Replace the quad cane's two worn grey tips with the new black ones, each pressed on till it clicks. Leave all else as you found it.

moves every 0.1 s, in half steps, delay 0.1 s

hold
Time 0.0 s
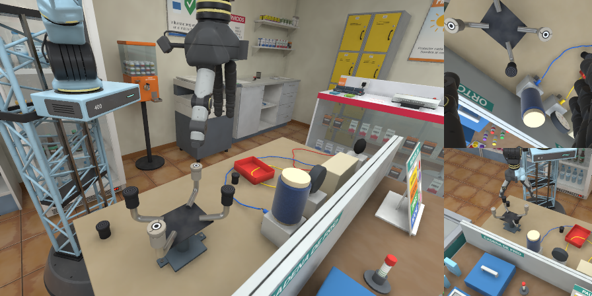C526 R493534352499600500519500598152t500408676i530590678m500590678r470590678e403411402

Ri500503499r500503499
Ri500513494r500513494
Ri500521490r500521490
Ri500528482r500528482
Ri500521485r500521485
Ri500512490r500512490
hold
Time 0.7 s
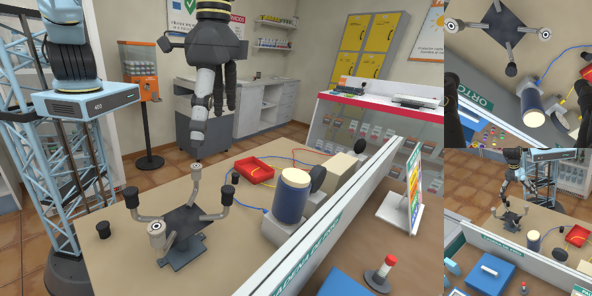C526 R493534352499600500519500598152t500407676i530615665m500590678r470615665e403411402

Ri500508494r500508494
Rt500496498i500505496m500498500r500505496
Rt500497497m500497500
Rt500502500m500479506
Rt500515506m500478506
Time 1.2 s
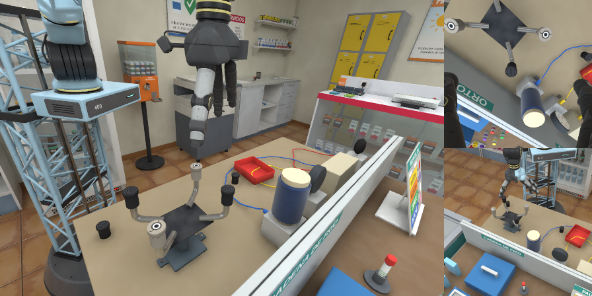C526 R493534352499600500519500598152t500405675i530623659m500588678r470623659e403411402

Rt500519507m500477505
Rm500485502
Rt500511503m500489501
Rt500508501m500491499
Rt500508501m500492499
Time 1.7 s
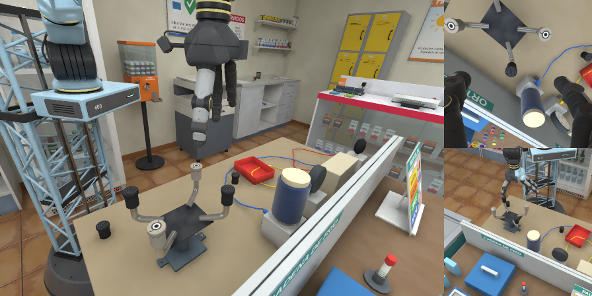C526 R493534352499600500519500598115t500423681i530623659m500561684r470623659e403411402

Rt500508500m500494498
Rt500509500m500493498
Rt500511499m500493498
Rt500512499m500492498
Rt500508498i500502498m500498498r500502498
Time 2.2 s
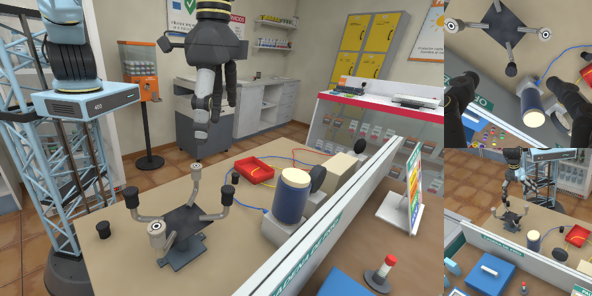C526 R493534352499600500519500598092t500435682i530623659m500549682r470623659e403411402

R496510506500492500500t500492495m500508497
R493528515500478500500t500492495m500507497
R489540523502468499500t500496496m500501498
R488546526502464499500t500505498m500494499
R486546525502464499500t500509499m500490500
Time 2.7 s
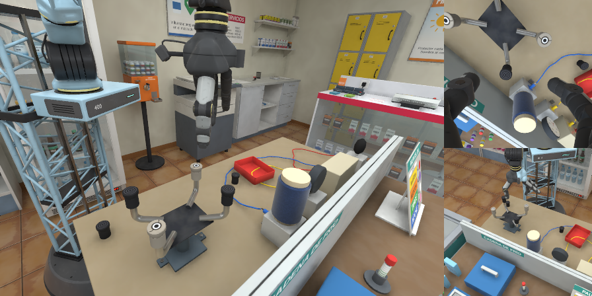C526 R492539355500600501506499600093t500435677i530622659m500552678r470622659e403412401

R486548526502464499500t500511500m500489500
R486548526502464499500t500512500m500495500
R488546526503462501500t500510500m500495500
R488546526503462501500t500510500
R486546526502464499500t500511500
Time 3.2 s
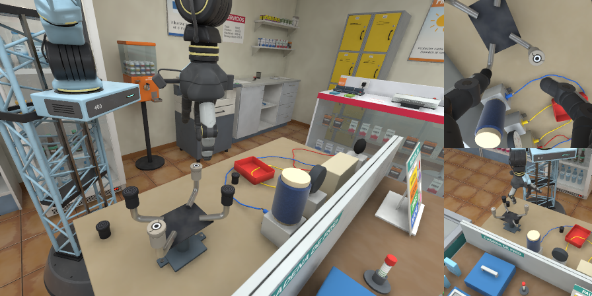C526 R488552363499600502469497595067t500450676i530622659m500540678r470622659e403414396

R486548526502464499500t500504499i500502498m500492498r500502498
R486546526501464502500t500515497i500499501m500475493r500499501
R490544525501466502500t500501500i500503497m500501500r500503497
R489540523502468499500t500505500i500503497m500500501r500503497
R490526514502478499500t500498501m500514503
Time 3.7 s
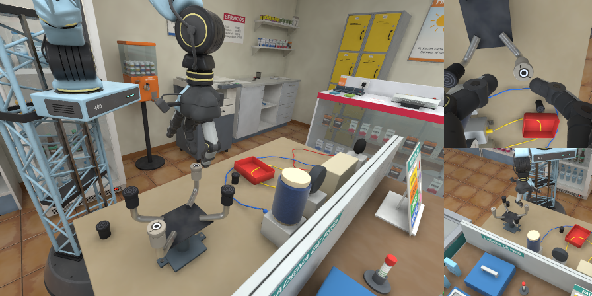C526 R485563369497600503442496582039t500462675i530621660m500524675r470621660e405417392

R496512506i500504496r500504496
R501502502500498500500m500506501
hold
hold
hold
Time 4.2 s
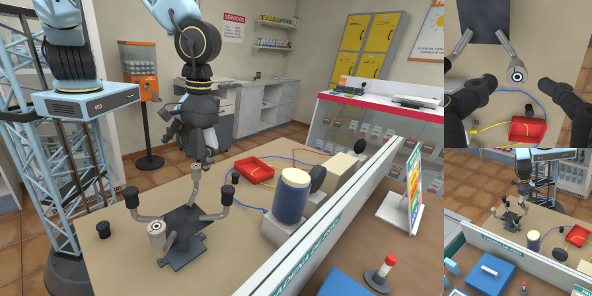C526 R484567371497600504434496575055t500460676i530621660m500538678r470621660e405418390

R503524501t500502500i500503497m500498500r500503497
R503544501t500504500m500495500
R500554500
R500544500t500505500m500495500
R498524501t500504500m500495500
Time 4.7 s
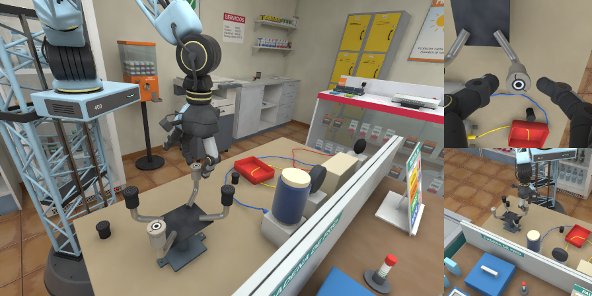C526 R484574371497600504434495575049t500462676i530620661m500535678r470620661e408422387

R500508500t500505500m500495500
R500500500t500504500m500495500
Rt500504500m500495500
Rt500504500m500495500
Rt500504500m500495500
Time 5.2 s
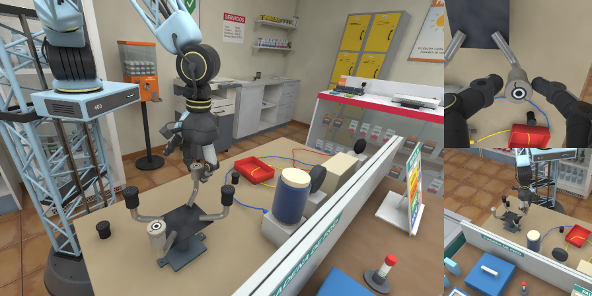C526 R484578371497600504434496575037t500468676i530620661m500528678r470620661e410423386

Rt500504500m500495500
Rt500504500m500495500
Rt500504500m500495500
Rt500504501m500500499
Rt500499500m500498499
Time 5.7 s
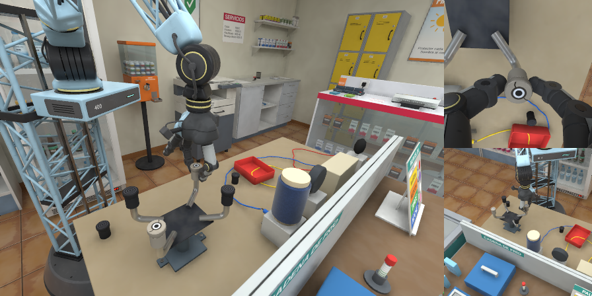C526 R484577371497600504434496575026t500474676i530620661m500523679r470620661e410423386

Rt500512495i500502498m500478491r500502498
R500498500t500525489i500499501m500459480r500499501
R500488500t500534483i500495504m500448468r500495504
R500474500i500493505r500493505
R499460498t500534483i500492506r500492506
R499448498i500493505r500492505
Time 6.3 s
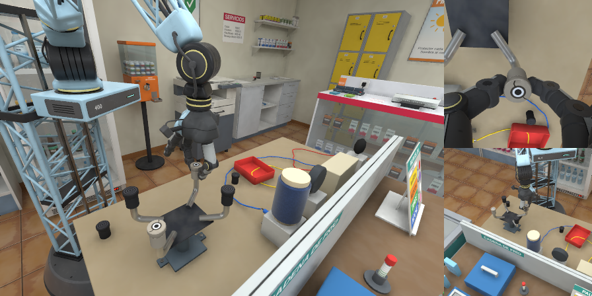C526 R484575371497600504434495575021t500476675i530613667m500520677r470613667e408422387

R499446498i500492505r500492505
R500458500i500495503
R502474499i500496502r500493504
Ri500495502r500494503
R500500500
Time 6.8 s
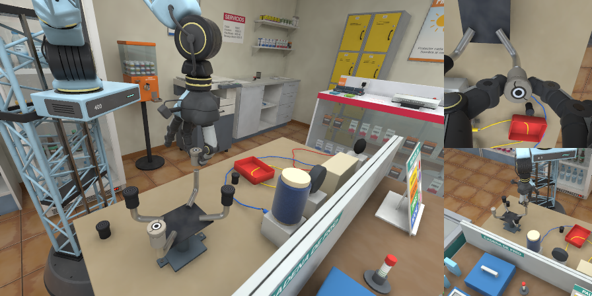C526 R484565371497600503434496575020t500476675i530604672m500520677r470603673e404418391

Ri500494503r500495502
R499496503i500493503r500495502
R506480511
R515464522500502500500r500496502
R535472549500504500500
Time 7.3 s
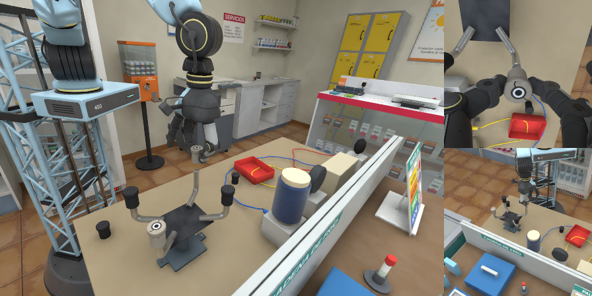C526 R485563372497600504434496575020t500476675i530596675m500520677r470596675e404417392

R553492574500504500500
R564518585501504502500
R564530585500504500500
R561540584500504500500
R559544583500504500500
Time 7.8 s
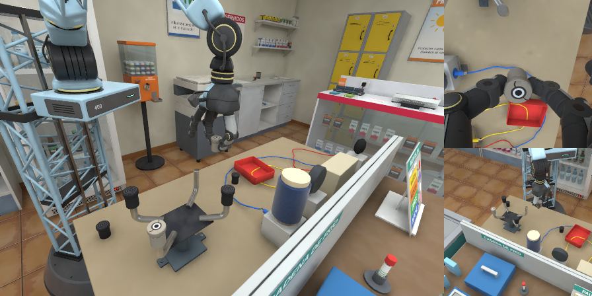C526 R499565391497600503438496578020t500476675i530595676m500520677r470594677e413418397

R559548583500506500500
R558548581
R557550579499504498500
R557552579501504497500
R557554577501504497500
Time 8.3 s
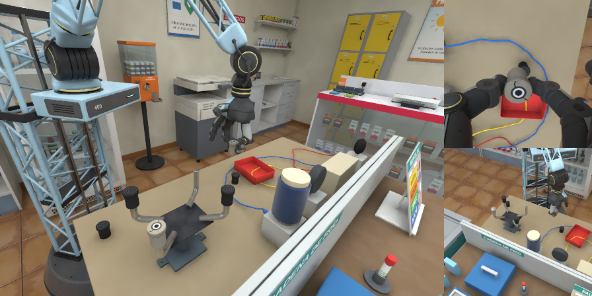C526 R515578412497600503441495581020t500476675i530595676m500520677r470594677e432427403

R556556575500504500500
R556558575500504500500
R553562574499506498500
R549566567
R542566561499504498500
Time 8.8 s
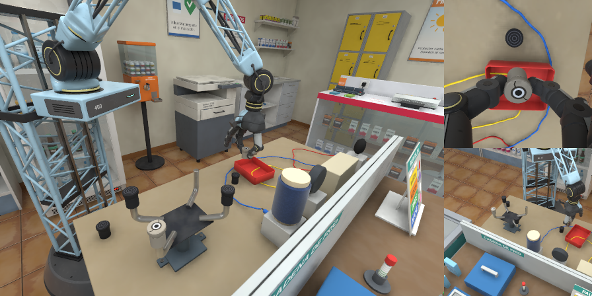C526 R529593432497600504445495583020t500476675i530595676m500520677r470594677e451440411

R530560540
R515546522501502497500
R503524507
hold
hold
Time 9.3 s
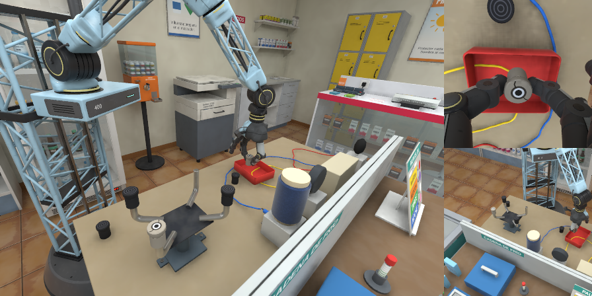C526 R535605440498600504446496584020t500476675i530595676m500520677r470594677e461450417

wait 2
R500500500
R502510499
R502526495
R502542493
R500548496
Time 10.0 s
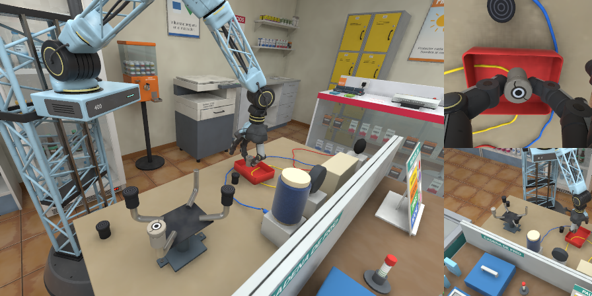C526 R535609439498600504446496584020t500476675i530595676m500520677r470594677e463453416

R500544500
R499534503
R498520501
hold
R500502500
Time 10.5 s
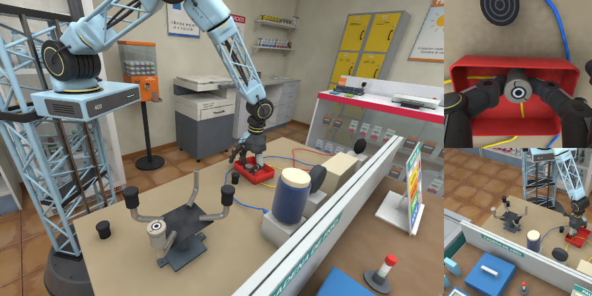C526 R535617439498600504446496584020t500476675i530595676m500520677r470594677e466458416

hold
hold
R500500500t500518493m500472488
Rt500499500m500499500
Rm500500501
R500500500m500500499
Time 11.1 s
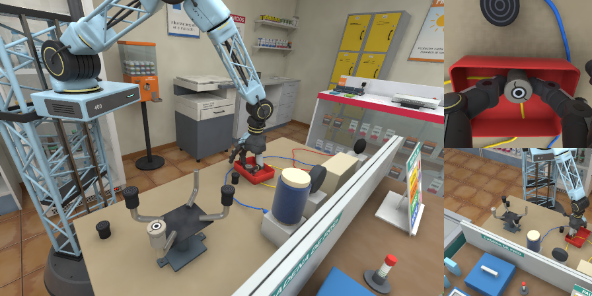C526 R535617439498600504446496584023t500475675i530595676m500521678r470594677e466458416

Rt500500499
Rt500499500m500500499
Rt500495500i500502499m500504500r500502499
Rt500490501i500514492m500511500r500516492
Rt500489501i500520489m500512500r500520488
Rt500493501i500518490m500507500r500521487
R500494500t500498500i500513491m500502500r500514490
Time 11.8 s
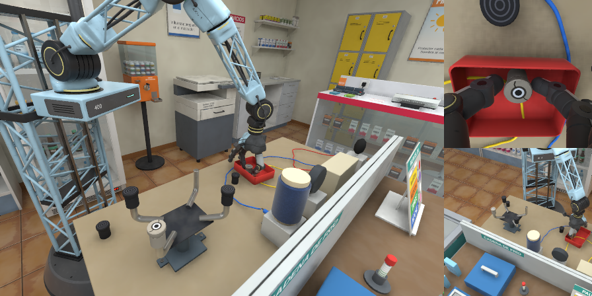C526 R535617439498600504446496584041t500467675i530606670m500530678r470606671e466458416

R500472500t500497500i500511491m500502500r500512491
R497448497t500495500m500505500r500508494
R480432482500494500500
R463438465500488500500t500497500i500503498r500502498
R445474444500484500500
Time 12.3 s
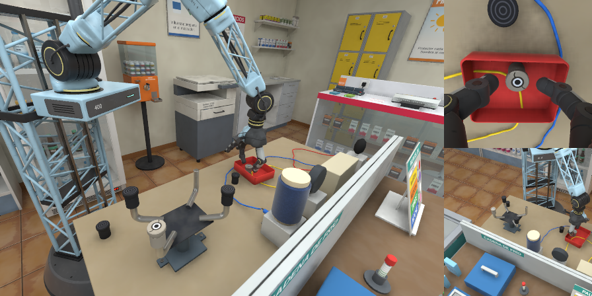C526 R532606436498600504444496583054t500460676i530623658m500537678r470623659e459449414

R437508434501484502500
R445524446501486502500r500503497
R463520463501490502500
R481510484
hold
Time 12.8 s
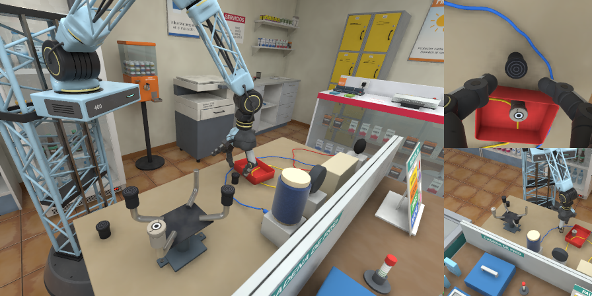C526 R520608424497600504435495576055t500460676i530625657m500538678r470622659e454447405

R500500500
hold
R500506500t500502500m500498500r500502498
R499524496t500505500m500496500
R496540495
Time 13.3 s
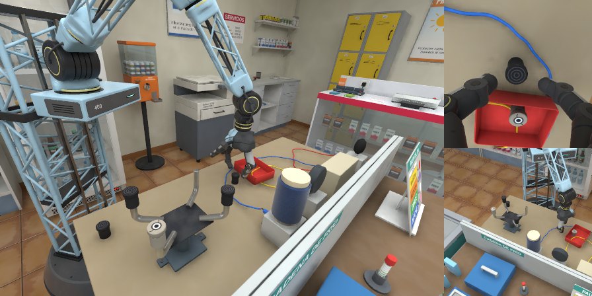C526 R519608423497600504434495575055t500460676i530624657m500538678r470622659e454447405

R496546495t500505500m500496500r500503497
R499538498499500498500t500505500m500496500
R500522500t500505500m500496500
Rt500505500m500496500
Rt500504500m500496500
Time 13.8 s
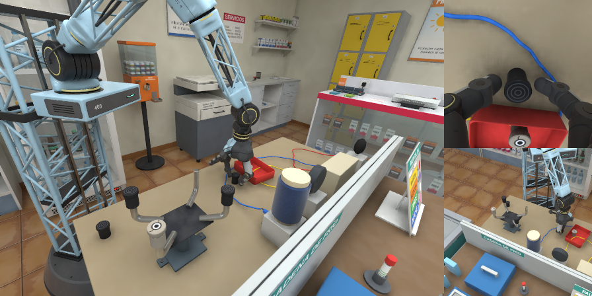C526 R519618423497600504434495575042t500467676i530624657m500532678r470621661e458453404

R500500500t500504500m500496500
Rt500504500m500496500
Rt500504500m500496500
Rt500504500m500496500
Rt500504500m500496500
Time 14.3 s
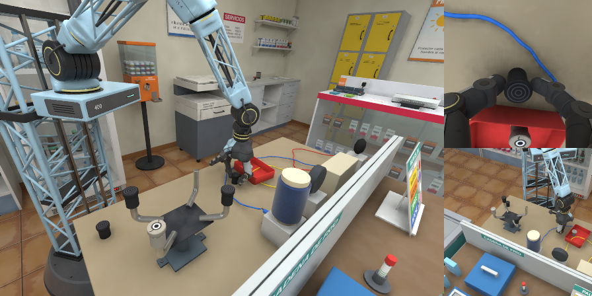C526 R519618423497600504434496575031t500472676i530624657m500526678r470621661e458453404

Rt500504500m500496500
Rt500499500m500501500
Rt500504499i500499501m500493498r500503498
Rt500509497i500495504m500485495r500499501
Rt500513495i500491507m500480492r500494504
Ri500492507m500482493r500492506
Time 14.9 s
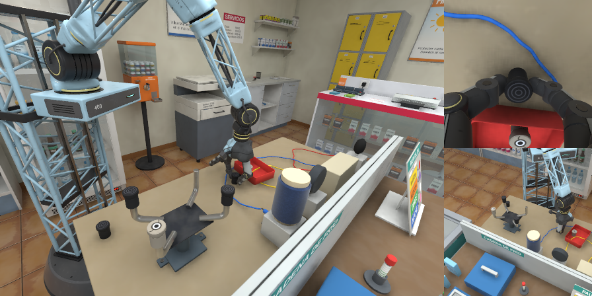C526 R519618423497600504434496575024t500475676i530623658m500522677r470622660e458453404

Rt500513495i500492506m500481493r500492506
Rt500513496i500492506m500482494r500492505
Rt500512496i500492505r500492505
Ri500492505r500492505
Ri500492505r500492505
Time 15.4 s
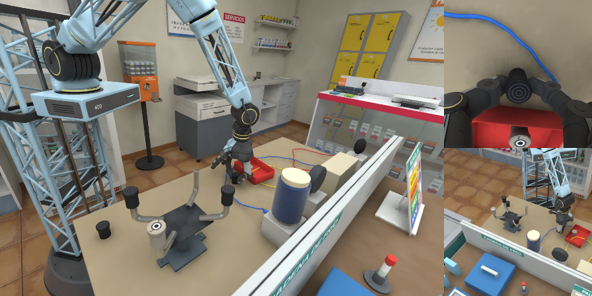C526 R519618423497600504434496575021t500477675i530610668m500521677r470609668e458453404

R499494498i500492505r500492505
R496470495i500493504r500492504
R492444490
R481422473
R468412454i500498500r500496501
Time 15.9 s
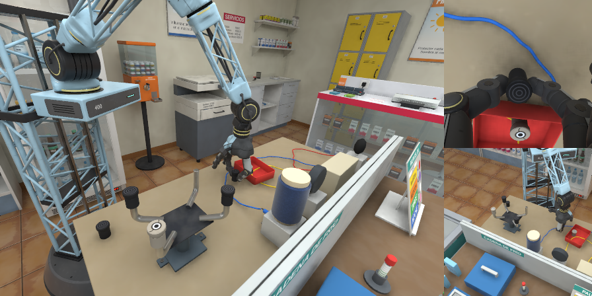C526 R518612422498600503434496575021t500477675i530600674m500521677r470598675e454449404

R460410440
R456412435i500498501r500498501
R455418431i500497501
R454420430
R452422428e425450488
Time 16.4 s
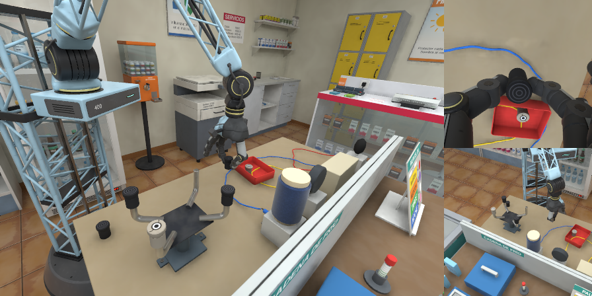C526 R507587405498600503434496575021t500477675i530596676m500521677r470595676e431430396

R451424426e424454492
R451426426e426458491
R450430423e426464489
R447436422
R447448422
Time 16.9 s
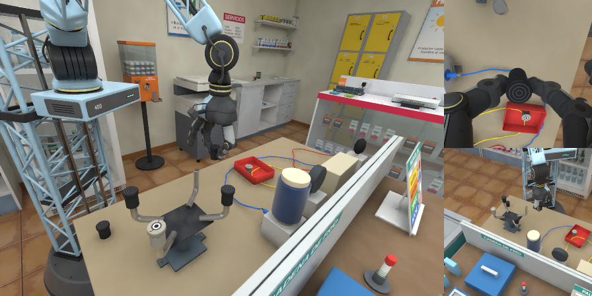C526 R494568386498600504434496575021t500477675i530595676m500521677r470595676e410419394

R451476426
R459508436
R477530462
R493534486
R500522500498500501500
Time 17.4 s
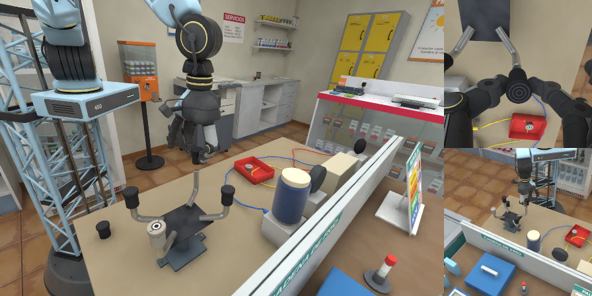C526 R485566371498600504434495575021t500477675i530595676m500521677r470595676e404418389

hold
hold
hold
R501506502t500515495i500502499m500475490r500502499
R499512503t500526489i500504498m500460479r500504498
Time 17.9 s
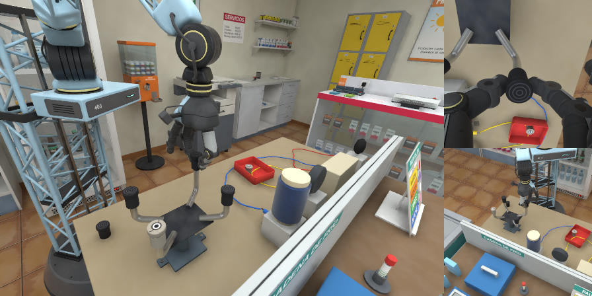C526 R484569371497600503434496575022t500477675i530595676m500522678r470595676e405420389

R499516503t500533484i500502499m500451470r500502499
R500516500t500533483m500451469
R500520500t500534483i500498501m500450469r500498501
R500526500
R500530500t500531485i500497502m500452472r500497501
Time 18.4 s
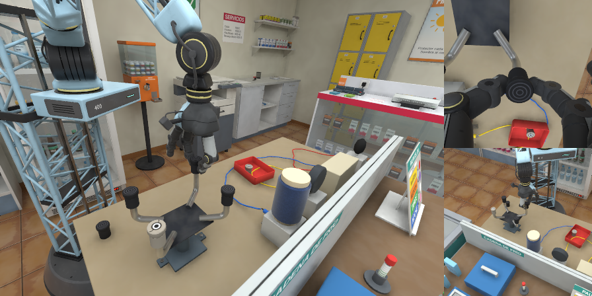C526 R484573371497600503434496575020t500478675i530596675m500521677r470596675e408422387

R500534500t500526489i500497502m500459478r500497501
R498536501t500528487i500498501m500456475
R498538501t500531485i500499500m500452472
R498534501t500533483m500450470r500501500
hold
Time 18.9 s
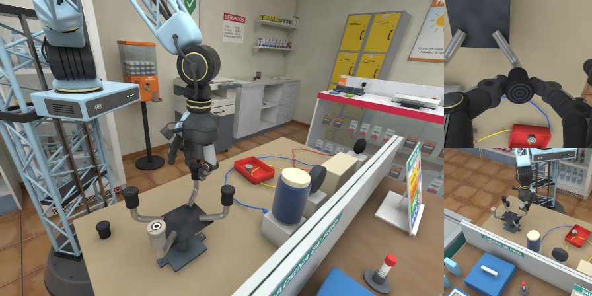C526 R485579371498600503434496575020t500478674i530593677m500521677r470593676e410424385

Ri500501500
hold
hold
R493504498
R493496498
hold
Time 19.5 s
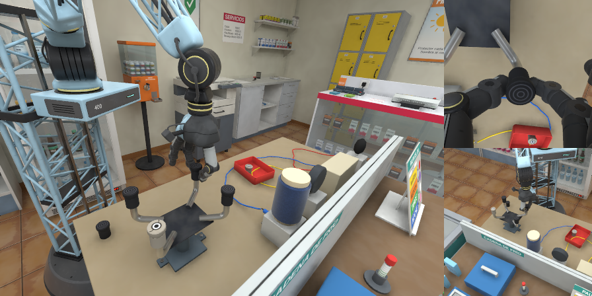C526 R485579371498600503435496575019t500479674i530594677m500521677r470595676e411425385

hold
Rt500525489m500461480
Rt500509497m500486495
Rt500499500m500500501
R495500498m500501500
hold
Rt500500499m500500499
Rt500498499m500502499
Rt500493500i500510495m500507500r500510495
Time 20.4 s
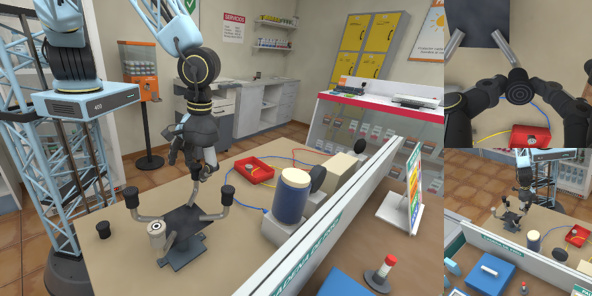C526 R485579371497600503434496575024t500476675i530594677m500523677r470595676e410424385

Rt500487501i500517491m500512501r500519490
Rt500486501i500517491m500512501r500520488
Rt500491501i500516489m500507501r500516489
Rt500496501i500513490r500510492
R500492500t500498500i500510492m500502500r500510492
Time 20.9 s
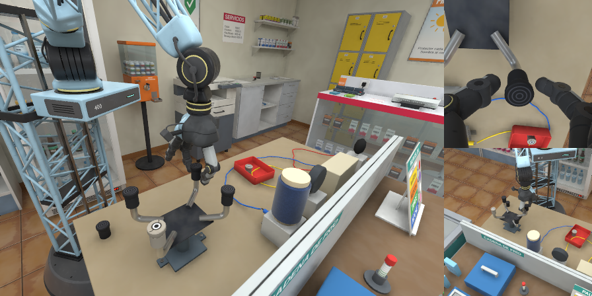C526 R484579371497600503434496575049t500463675i530612667m500535678r470614666e410424385

R500472500t500497500i500509493m500503500
R499450498500502500500
R496430489500510500500r500502498
R493424471500520500500
R486436441500528500500
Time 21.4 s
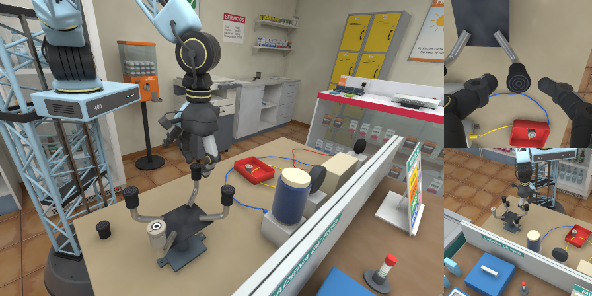C526 R484568369498600503438496578055t500460675i530625657m500538678r470624658e404418390

R481456415501534502500
R480474401503536501500
R479486399502534499500
R477492398500534500500
R477494400498536501500
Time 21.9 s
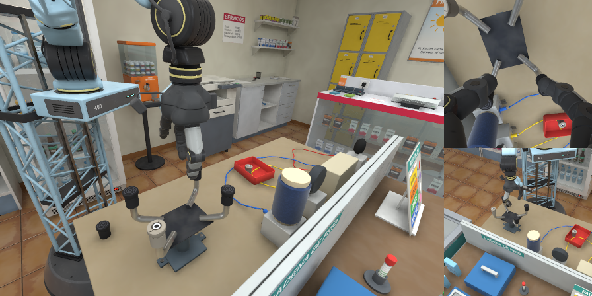C526 R480559349498600505462495592056t500459675i530625657m500538678r470624657e399419386

R477500398498536501500
R478506401498534501500
R478522408500534500500
R481534422499530498500
R488540451497524499500
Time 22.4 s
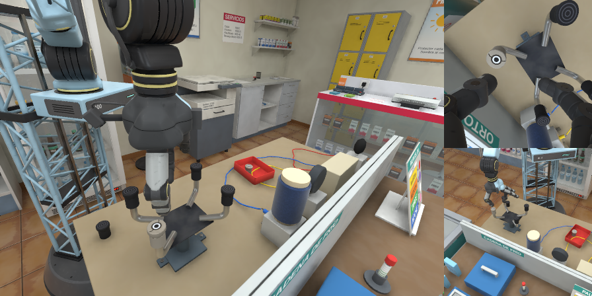C526 R473561321500600506496494600056t500459675i530625657m500538678r470624657e399427375

R493534477498516501500
R500518496
hold
hold
R501500502
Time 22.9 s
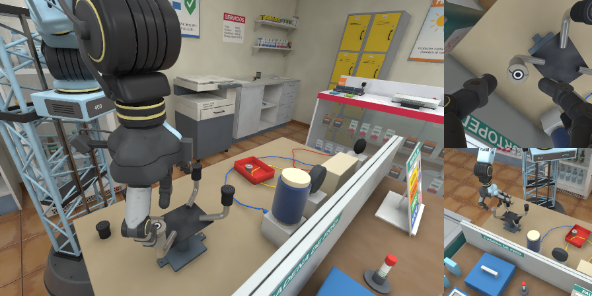C526 R472567316500600505505495600056t500459675i530625657m500538678r470624657e400429373

hold
Rm500499500
R499516503t500504500m500496500
R500540504m500495500
R499554503t500504500m500495500
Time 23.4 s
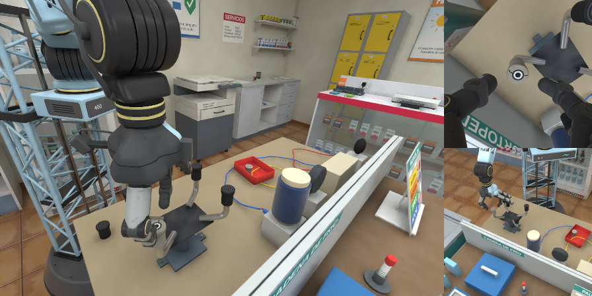C526 R472568317500600505505495600055t500460675i530625657m500538678r470624657e400430373

R500550500t500504500m500495500
R498532501t500504500m500495500
Rt500504500m500495500
R500500500t500504500m500495500
Rt500504500m500495500
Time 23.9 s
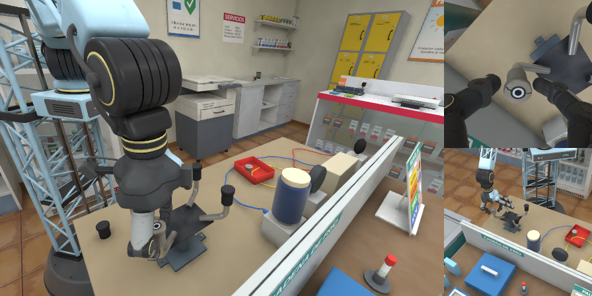C526 R472578317500600505505495600041t500465676i530625657m500530678r470624657e403434369

Rt500504500m500495500
Rt500504500m500495500
Rt500504500m500495500
Rt500504500m500495500
Rt500504500m500495500
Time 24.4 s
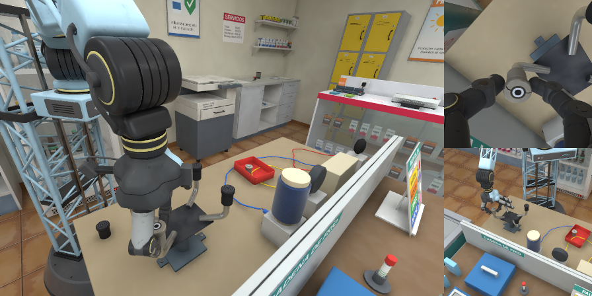C526 R472578317500600505505495600026t500472675i530625657m500522678r470624657e403434369

Rt500504500m500501500
Rt500501500m500496499
Rt500515495i500497502m500475490r500496504
Rt500527488i500494505m500457476r500493506
R500492500t500534483i500492507m500449467r500493506
R500478500i500492506m500451468r500492506
R500464500t500534483i500492506m500450468r500492506
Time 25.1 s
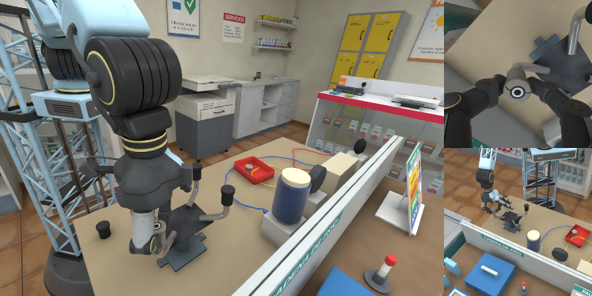C526 R472577317500600505505495600021t500475675i530617663m500519678r470617663e403434370

R500450500i500492506r500492506
R500446500i500492505r500492505
R500454500i500492505r500492505
R502470499500500500500i500493504r500492505
Ri500493504r500492505
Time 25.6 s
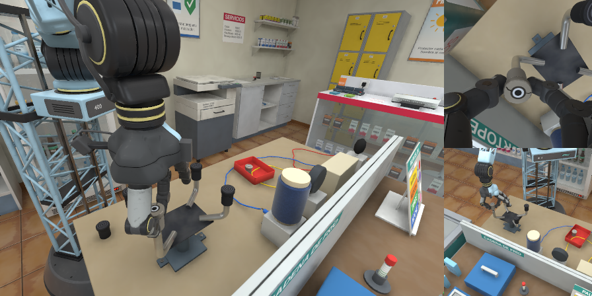C526 R472566317500600504505496600021t500475675i530606671m500519677r470607670e400429373

Ri500493504r500493504
hold
R498500501
R503484507
R508464516500498500500i500498501r500498501
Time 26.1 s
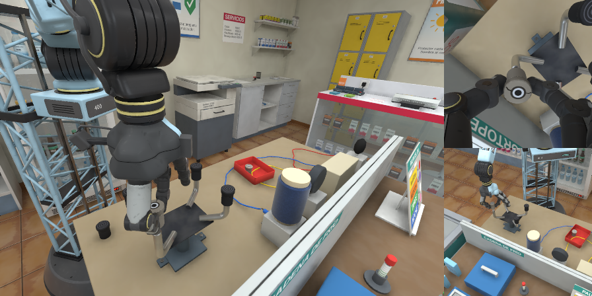C526 R472565317500600504505496600021t500475675i530599675m500519677r470599675e400429374

R524458542
R542468572500496500500
R553488591
R555504597500496500500
R555514595500494500500
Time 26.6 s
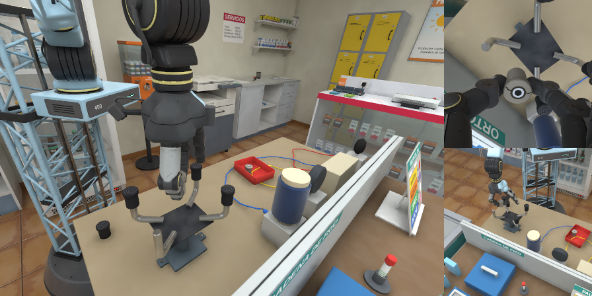C526 R483559335500600504502496600021t500475675i530598676m500519677r470598676e403422383

R555520595
R555524595503496501500
R554528593502496499500
R553530591500494500500
R554530593
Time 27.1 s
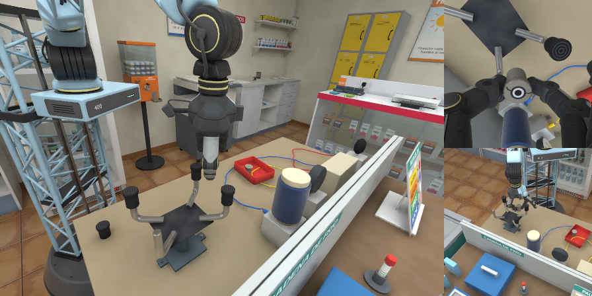C526 R495565357500600504498496600021t500475675i530598676m500519677r470598676e412423389

R554530593500496500500
R553532591502496499500
R553532591502494499500
R554532593
R552530594499496498500
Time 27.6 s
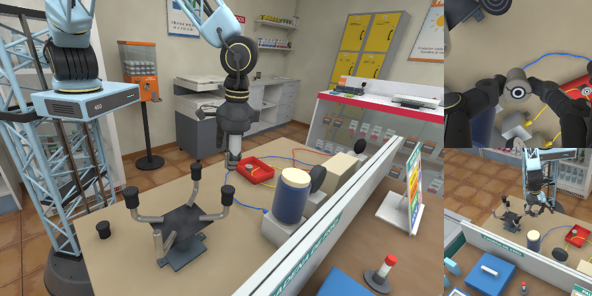C526 R510573381499600505494495600021t500475675i530598676m500519677r470598676e425426395

R552532594499496498500
R551530592500494500500
R554532593502494499500
R554532593
R553532591500496500500
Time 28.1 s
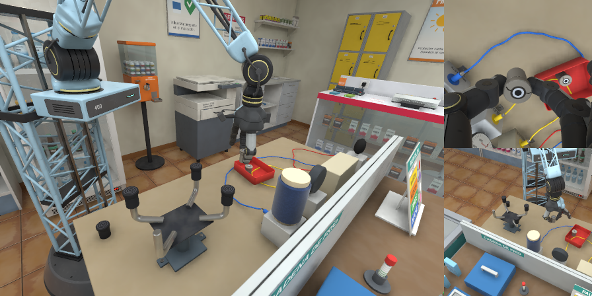C526 R525582408499600505490495599021t500475675i530598676m500519677r470598676e442434406

R553534591500494500500
R553538591
R550540588501496497500
R550542588501496497500
R548548582499496498500
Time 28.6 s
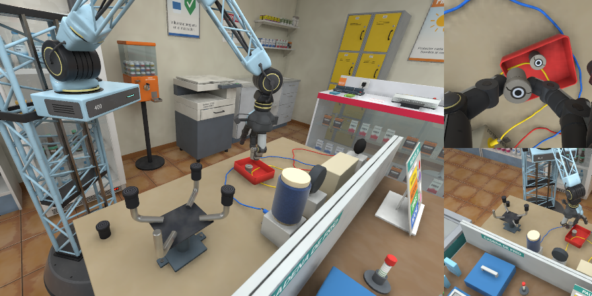C526 R537591429499600505486495599020t500475675i530598676m500519677r470598676e454441414

R546554577499496498500
R533554558500496500500
R519546533
R507528512501498497500
R502510506
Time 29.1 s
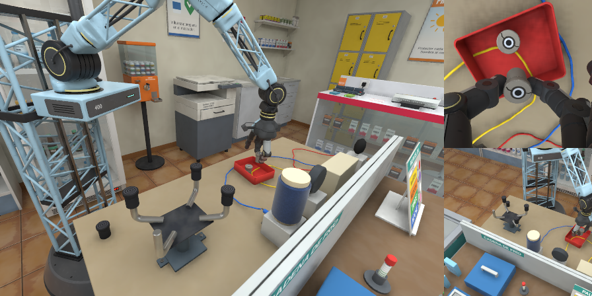C526 R546604444498600504484496599020t500475675i530598676m500519677r470598676e466454423

hold
R500500500
hold
R501512497500494500500
R502528495500486500500
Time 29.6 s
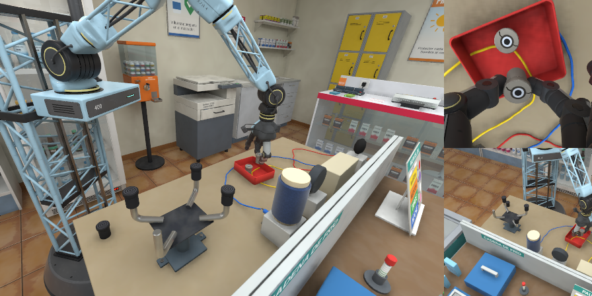C526 R546606444499600505481495598020t500475675i530598676m500519677r470598676e467455423

R502544495500486500500
R501548497
R498542501
R498532501
R500518500
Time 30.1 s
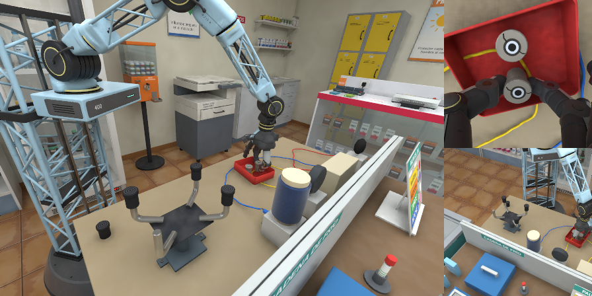C526 R547616444499600505475495597020t500475675i530598676m500519677r470598676e470462422

hold
R500500500
hold
R499500498t500530486m500454472
Rt500514495m500477490
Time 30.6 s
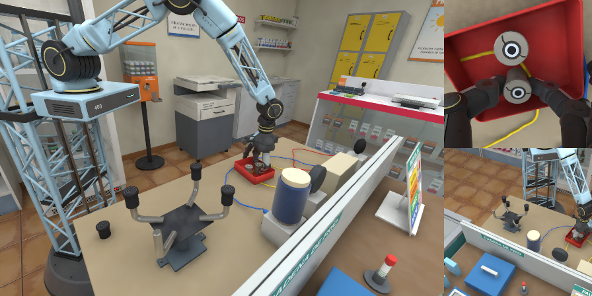C526 R547617444499600505475495597021t500475675i530598676m500519678r470598676e471463422

R500498500t500499500m500499500
R500498500m500500501
Rt500499500m500500499
Rm500500499
Rt500499500m500501499
Rt500494500i500505497m500506500r500505497
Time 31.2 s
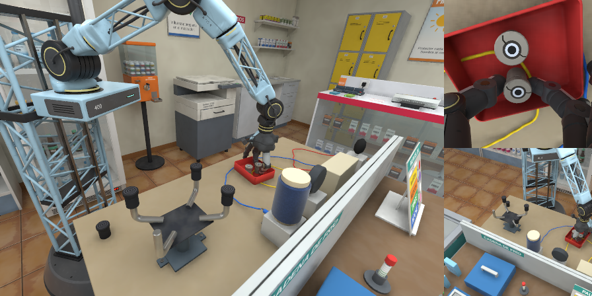C526 R547617444499600505475495597026t500473675i530598676m500522678r470598676e471463422

Rt500489500i500515491m500512500r500515491
Ri500520487r500520487
Rt500495500i500519487m500506500r500519487
R500498500t500498501i500514490m500502500r500514490
R500478500t500497501i500509493m500504500r500509493
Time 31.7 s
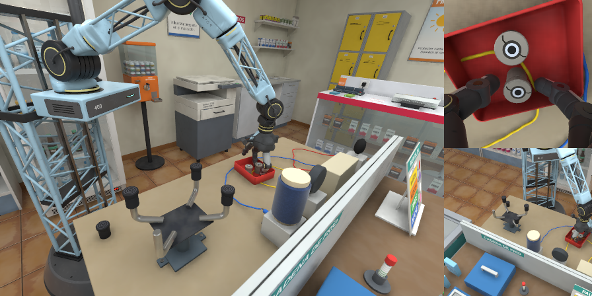C526 R547617444499600505475495597046t500463675i530618663m500533678r470617663e471463422

R500452500t500493500m500507500
R495424498500502500500t500492500m500509500r500502498
R489406493t500494500i500501499
R476398481500504500500
R458402469500506500500r500503497
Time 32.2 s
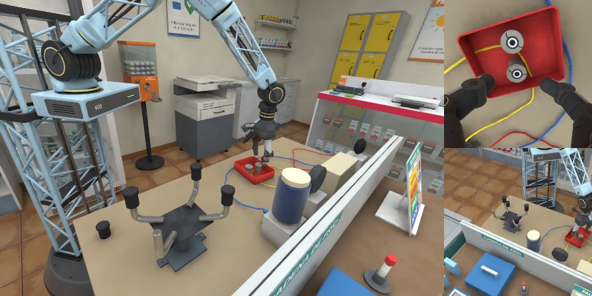C526 R545600443500600505476496597062t500456676i530624658m500541678r470622660e465453422

R441416456501506502500i500502498
R429430448501504502500i500502498
R420444440501504502500
R414454436501506502500
R412464435499506503500i500503497r500504496
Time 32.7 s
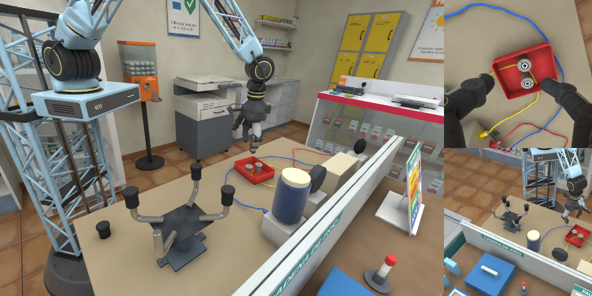C526 R528581430500600504481496598063t500456676i530623659m500542678r470622660e447433416

R411472433499506503500
R411478433501504502500
R408482432501504502500r500503497
R408484432501506502500
R408486432501506502500r500503497
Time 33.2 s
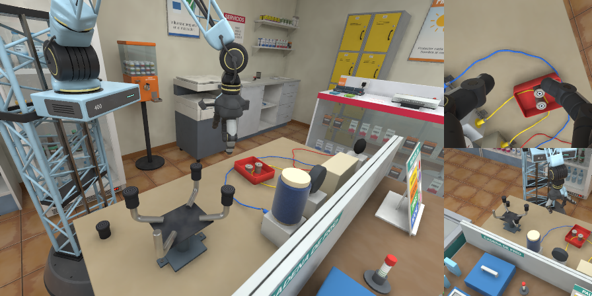C526 R504574413500600504485496599063t500456676i530623659m500542678r470622660e428421410

R408486432501506502500
R408486430
R408486432498504501500r500503497
R410486431498506501500
R410486431501506502500
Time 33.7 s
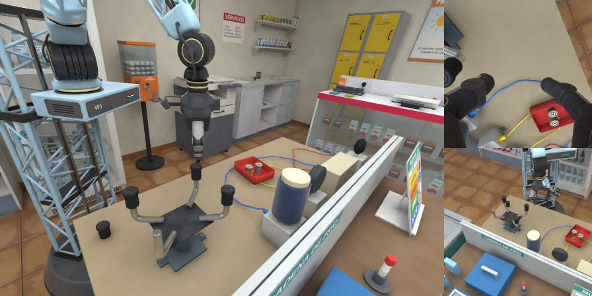C526 R480571395501600504490496599063t500456676i530623659m500542678r470620661e410412405

R408486432501506502500r500503497
R406486433
R408488432498506501500
R408494432499506503500r500503497
R408500430499506503500
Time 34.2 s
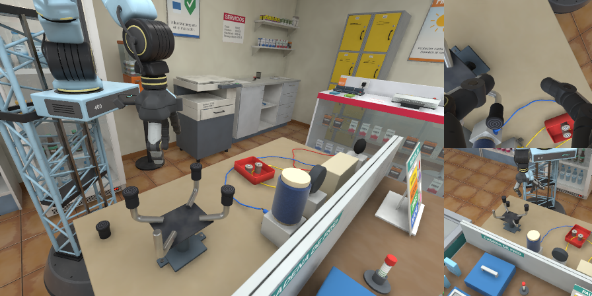C526 R456567377501600504495496600063t500456676i530623659m500542678r470619662e393407404

R408510432501504502500r500503497
R411522433500504500500r500503497
R416540435500506500500
R421556442499506503500
R433574452499506503500
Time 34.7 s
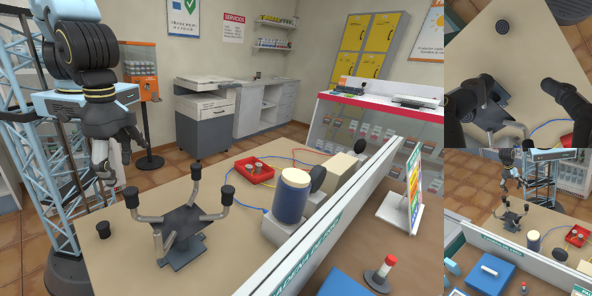C526 R433573360501600505500495600063t500456676i530623659m500542678r470616665e382408397

R447590460498506501500r500506495
R463602471
R476604481498504501500
R488588492498504501500r500505496
R495564498498504501500r500505496
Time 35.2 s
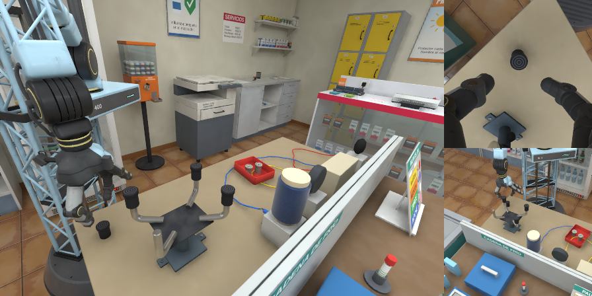C526 R422600351500600505504495600063t500456676i530623659m500542678r470619662e387423375

R500534500r500505496
R501512502r500505496
hold
hold
R501514508t500501500i500502498m500499500
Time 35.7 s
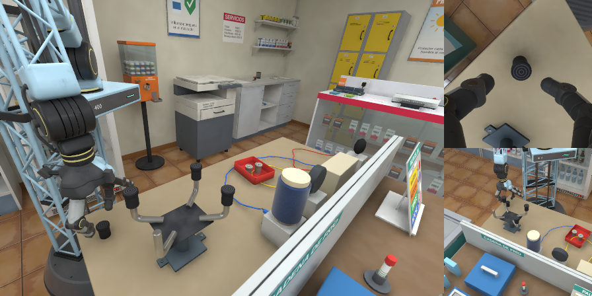C526 R421604351500600504505496600063t500456676i530623659m500542678r470623658e391426373

R499532513t500504500m500496500
R498548511t500505500m500495500
R498556505t500505500
R501550502t500505500m500495500
R500536500t500505500m500495500
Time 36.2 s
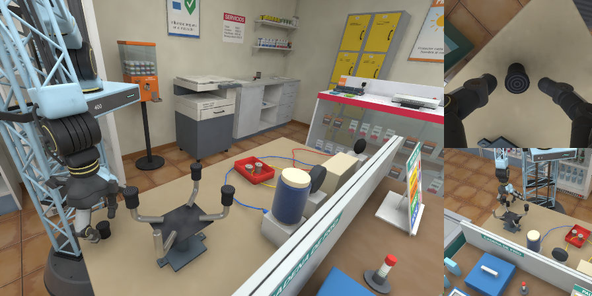C526 R421614353500600505505495600055t500460676i530622660m500538678r470623659e397432369

R500516500t500505500m500495500
Rt500505500m500495500
Rt500505500m500495500
Rt500505500m500495500
Rt500505500m500495500
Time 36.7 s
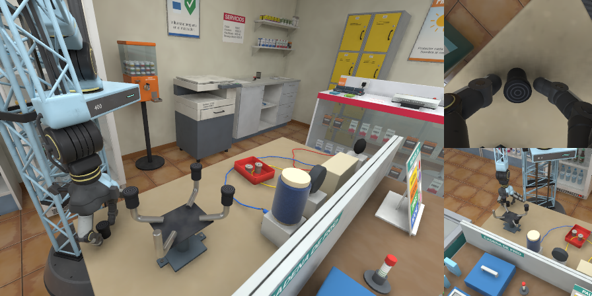C526 R421618353500600504505496600040t500467676i530621660m500530678r470623659e400436366

Rt500505500m500496500
Rt500505500m500496500
Rt500505500m500496500
Rt500505500m500496500
Rt500505500m500496500
Rt500502500m500496500
Rt500503499m500495499r500501499
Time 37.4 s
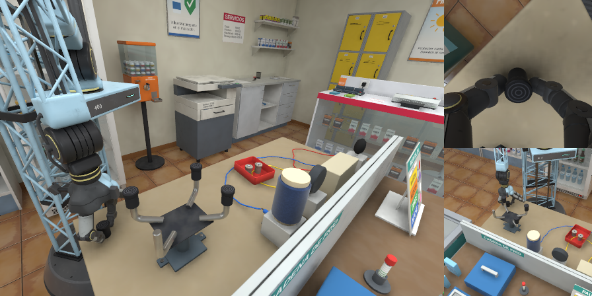C526 R421618353500600504505496600025t500475676i530621660m500523678r470623659e400436366

Rt500507497i500499500m500488495r500498501
Rt500513495i500496504m500481492r500494505
R500496500i500493506m500481492r500492507
R500476500t500513495i500493505m500481493r500493505
R500450500t500513496i500493505r500494504e474460529
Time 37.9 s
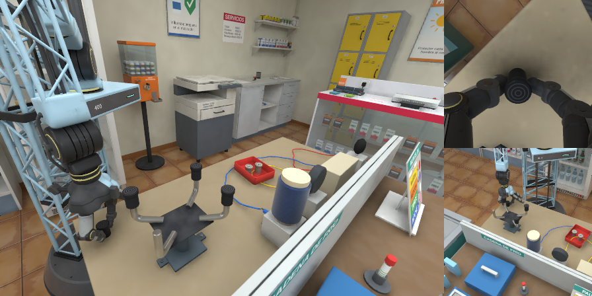C526 R421617353500600504505496600021t500476675i530616665m500521677r470615666e400436366

R502420499i500493505r500495503e457440546
R507400497i500493505r500493504e445430557
R510390492t500512496r500493504
R515390490i500498501r500493504
R524392485i500501499r500493504
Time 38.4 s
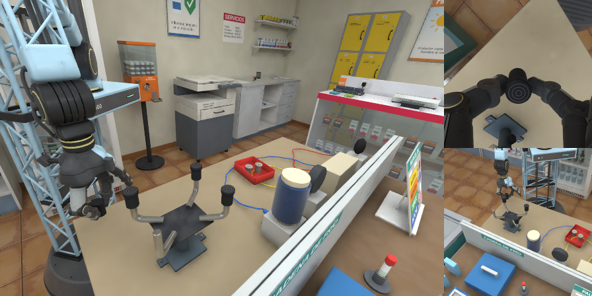C526 R422594352500600504505496600021t500477675i530606671m500521677r470605672e388421379

R530394478
R540400470
R551408464
R563420457
R571432450r500498501
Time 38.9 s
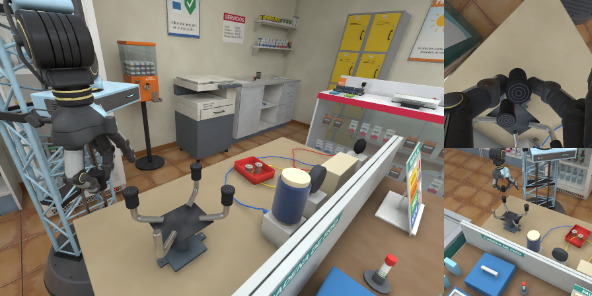C526 R432568345500600504505496600021t500477675i530603673m500521677r470599675e380410393

R579446443
R584462439
R589476437
R591484436
R589496437
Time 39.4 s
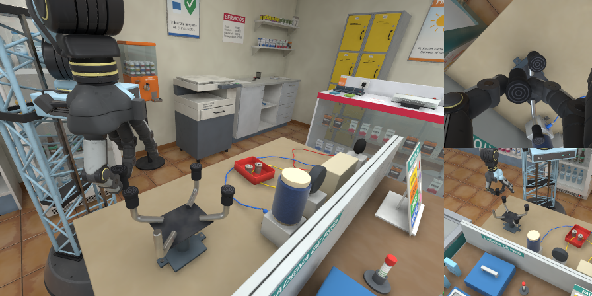C526 R454557330500600505505495600021t500477675i530603673m500521677r470598676e386414388

R584512439
R571536450
R551556464
R527554481
R509540495
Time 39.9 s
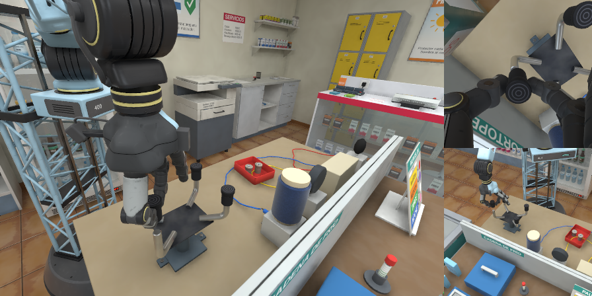C526 R472565317499600505505495600021t500477675i530603673m500521677r470598676e398427374

R498520501
hold
hold
hold
R500506500t500520492i500506496m500469486r500501499
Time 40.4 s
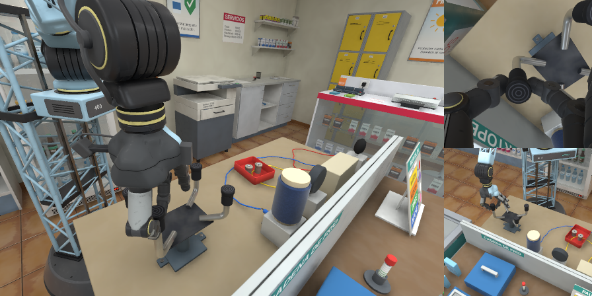C526 R472568317500600504505496600021t500477675i530603673m500521677r470598676e400430372

R500512500t500531484m500454473
R500516500t500533483m500452471r500500499
R500516500t500534483i500504497r500498501
R500522500r500497501
R500526500i500503498m500451470
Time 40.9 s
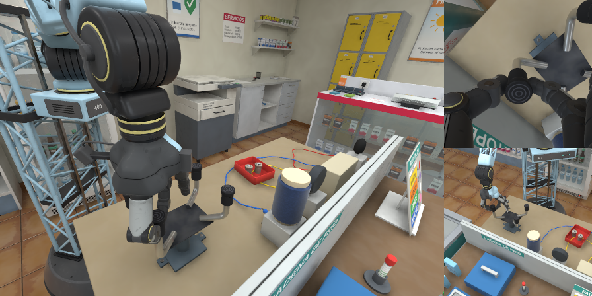C526 R472572316500600504505496600020t500478675i530604673m500521677r470597675e401431371

R501530502
R501534502
R500538500
R501538502
R501536502
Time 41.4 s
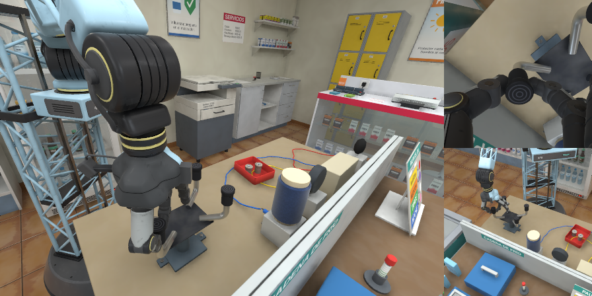C526 R472578316500600504505496600020t500478674i530605672m500522676r470595676e403435368

hold
hold
R501516502
R501508502
R501502502
R501498502
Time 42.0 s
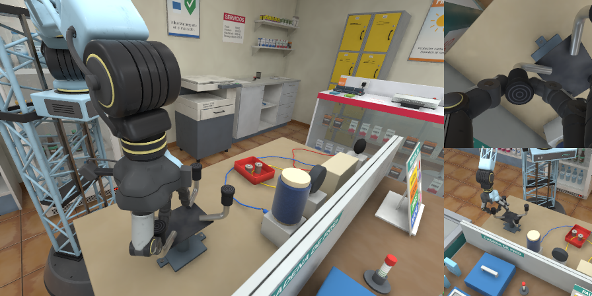C526 R472578316500600504505496600020t500478675i530605672m500521676r470595676e403435369

R501496502
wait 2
R500498500t500518493i500502499m500473489
R500500500t500501500i500501500m500499500
Rt500499500m500500501
Rm500500499
Rt500500499m500500499
Rt500499499i500501499m500500499r500502499
Rt500495500i500503498m500504500r500504498
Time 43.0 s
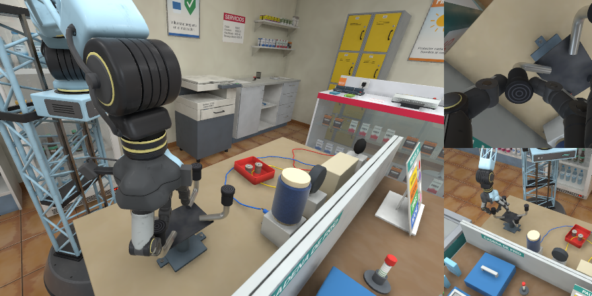C526 R472578316500600504505496600026t500475675i530605673m500524677r470595676e402435369

Rt500490500i500512492m500509500r500515492
Rt500487501i500512492m500513501r500520488
Rt500491501i500516488m500509501r500520488
Rr500516489
R500498500t500498500i500506495r500510492
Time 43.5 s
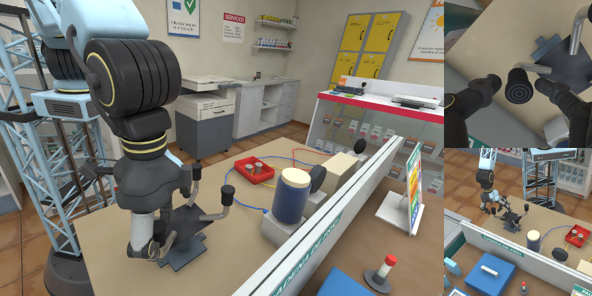C526 R472578316500600504505496600049t500463676i530615665m500535678r470617664e403435369

R500482500t500496500i500505496m500504500r500505495
R500460500t500492500i500505496m500507500r500503497
R496438501t500490500m500510500
R494428502i500505496
R481422501i500504496
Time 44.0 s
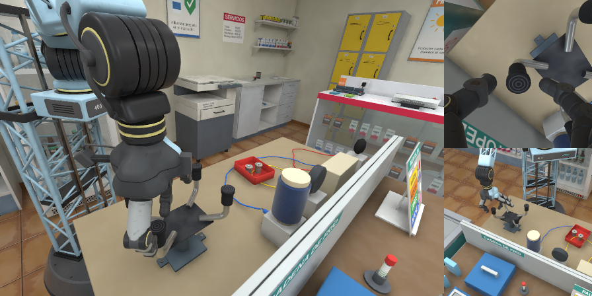C526 R472571317500600504505496600061t500457676i530621660m500541678r470624657e401431372

R467422502i500503497
R456422502
R452428503
R462444501
R471462502
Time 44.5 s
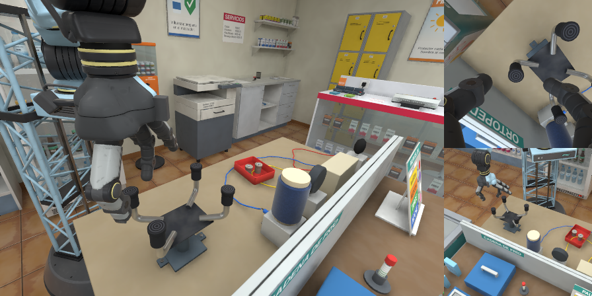C526 R463551317501600504505496600070t500453676i530625657m500546678r470624657e391420381

R485482501
hold
hold
hold
hold
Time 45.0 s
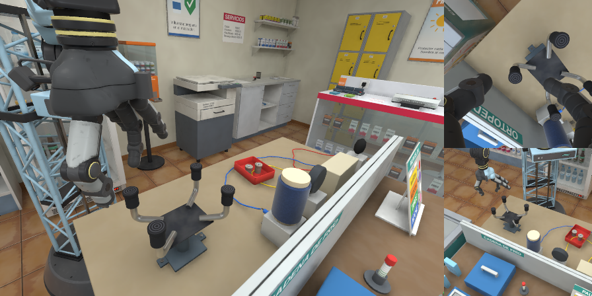C526 R460546317500600504505496600070t500453676i530625657m500546678r470624657e388417383

hold
hold
hold
hold
hold
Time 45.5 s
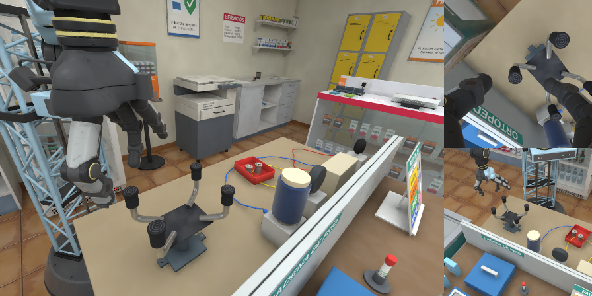C526 R459546317500600504505496600070t500453676i530625657m500546678r470624657e388417383

hold
hold
hold
hold
hold
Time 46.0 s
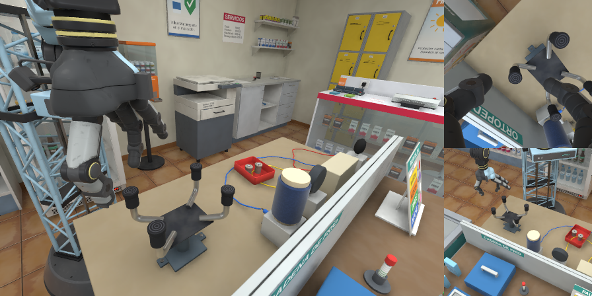C526 R459546317500600504505496600070t500453676i530625657m500546678r470624657e388417383

done
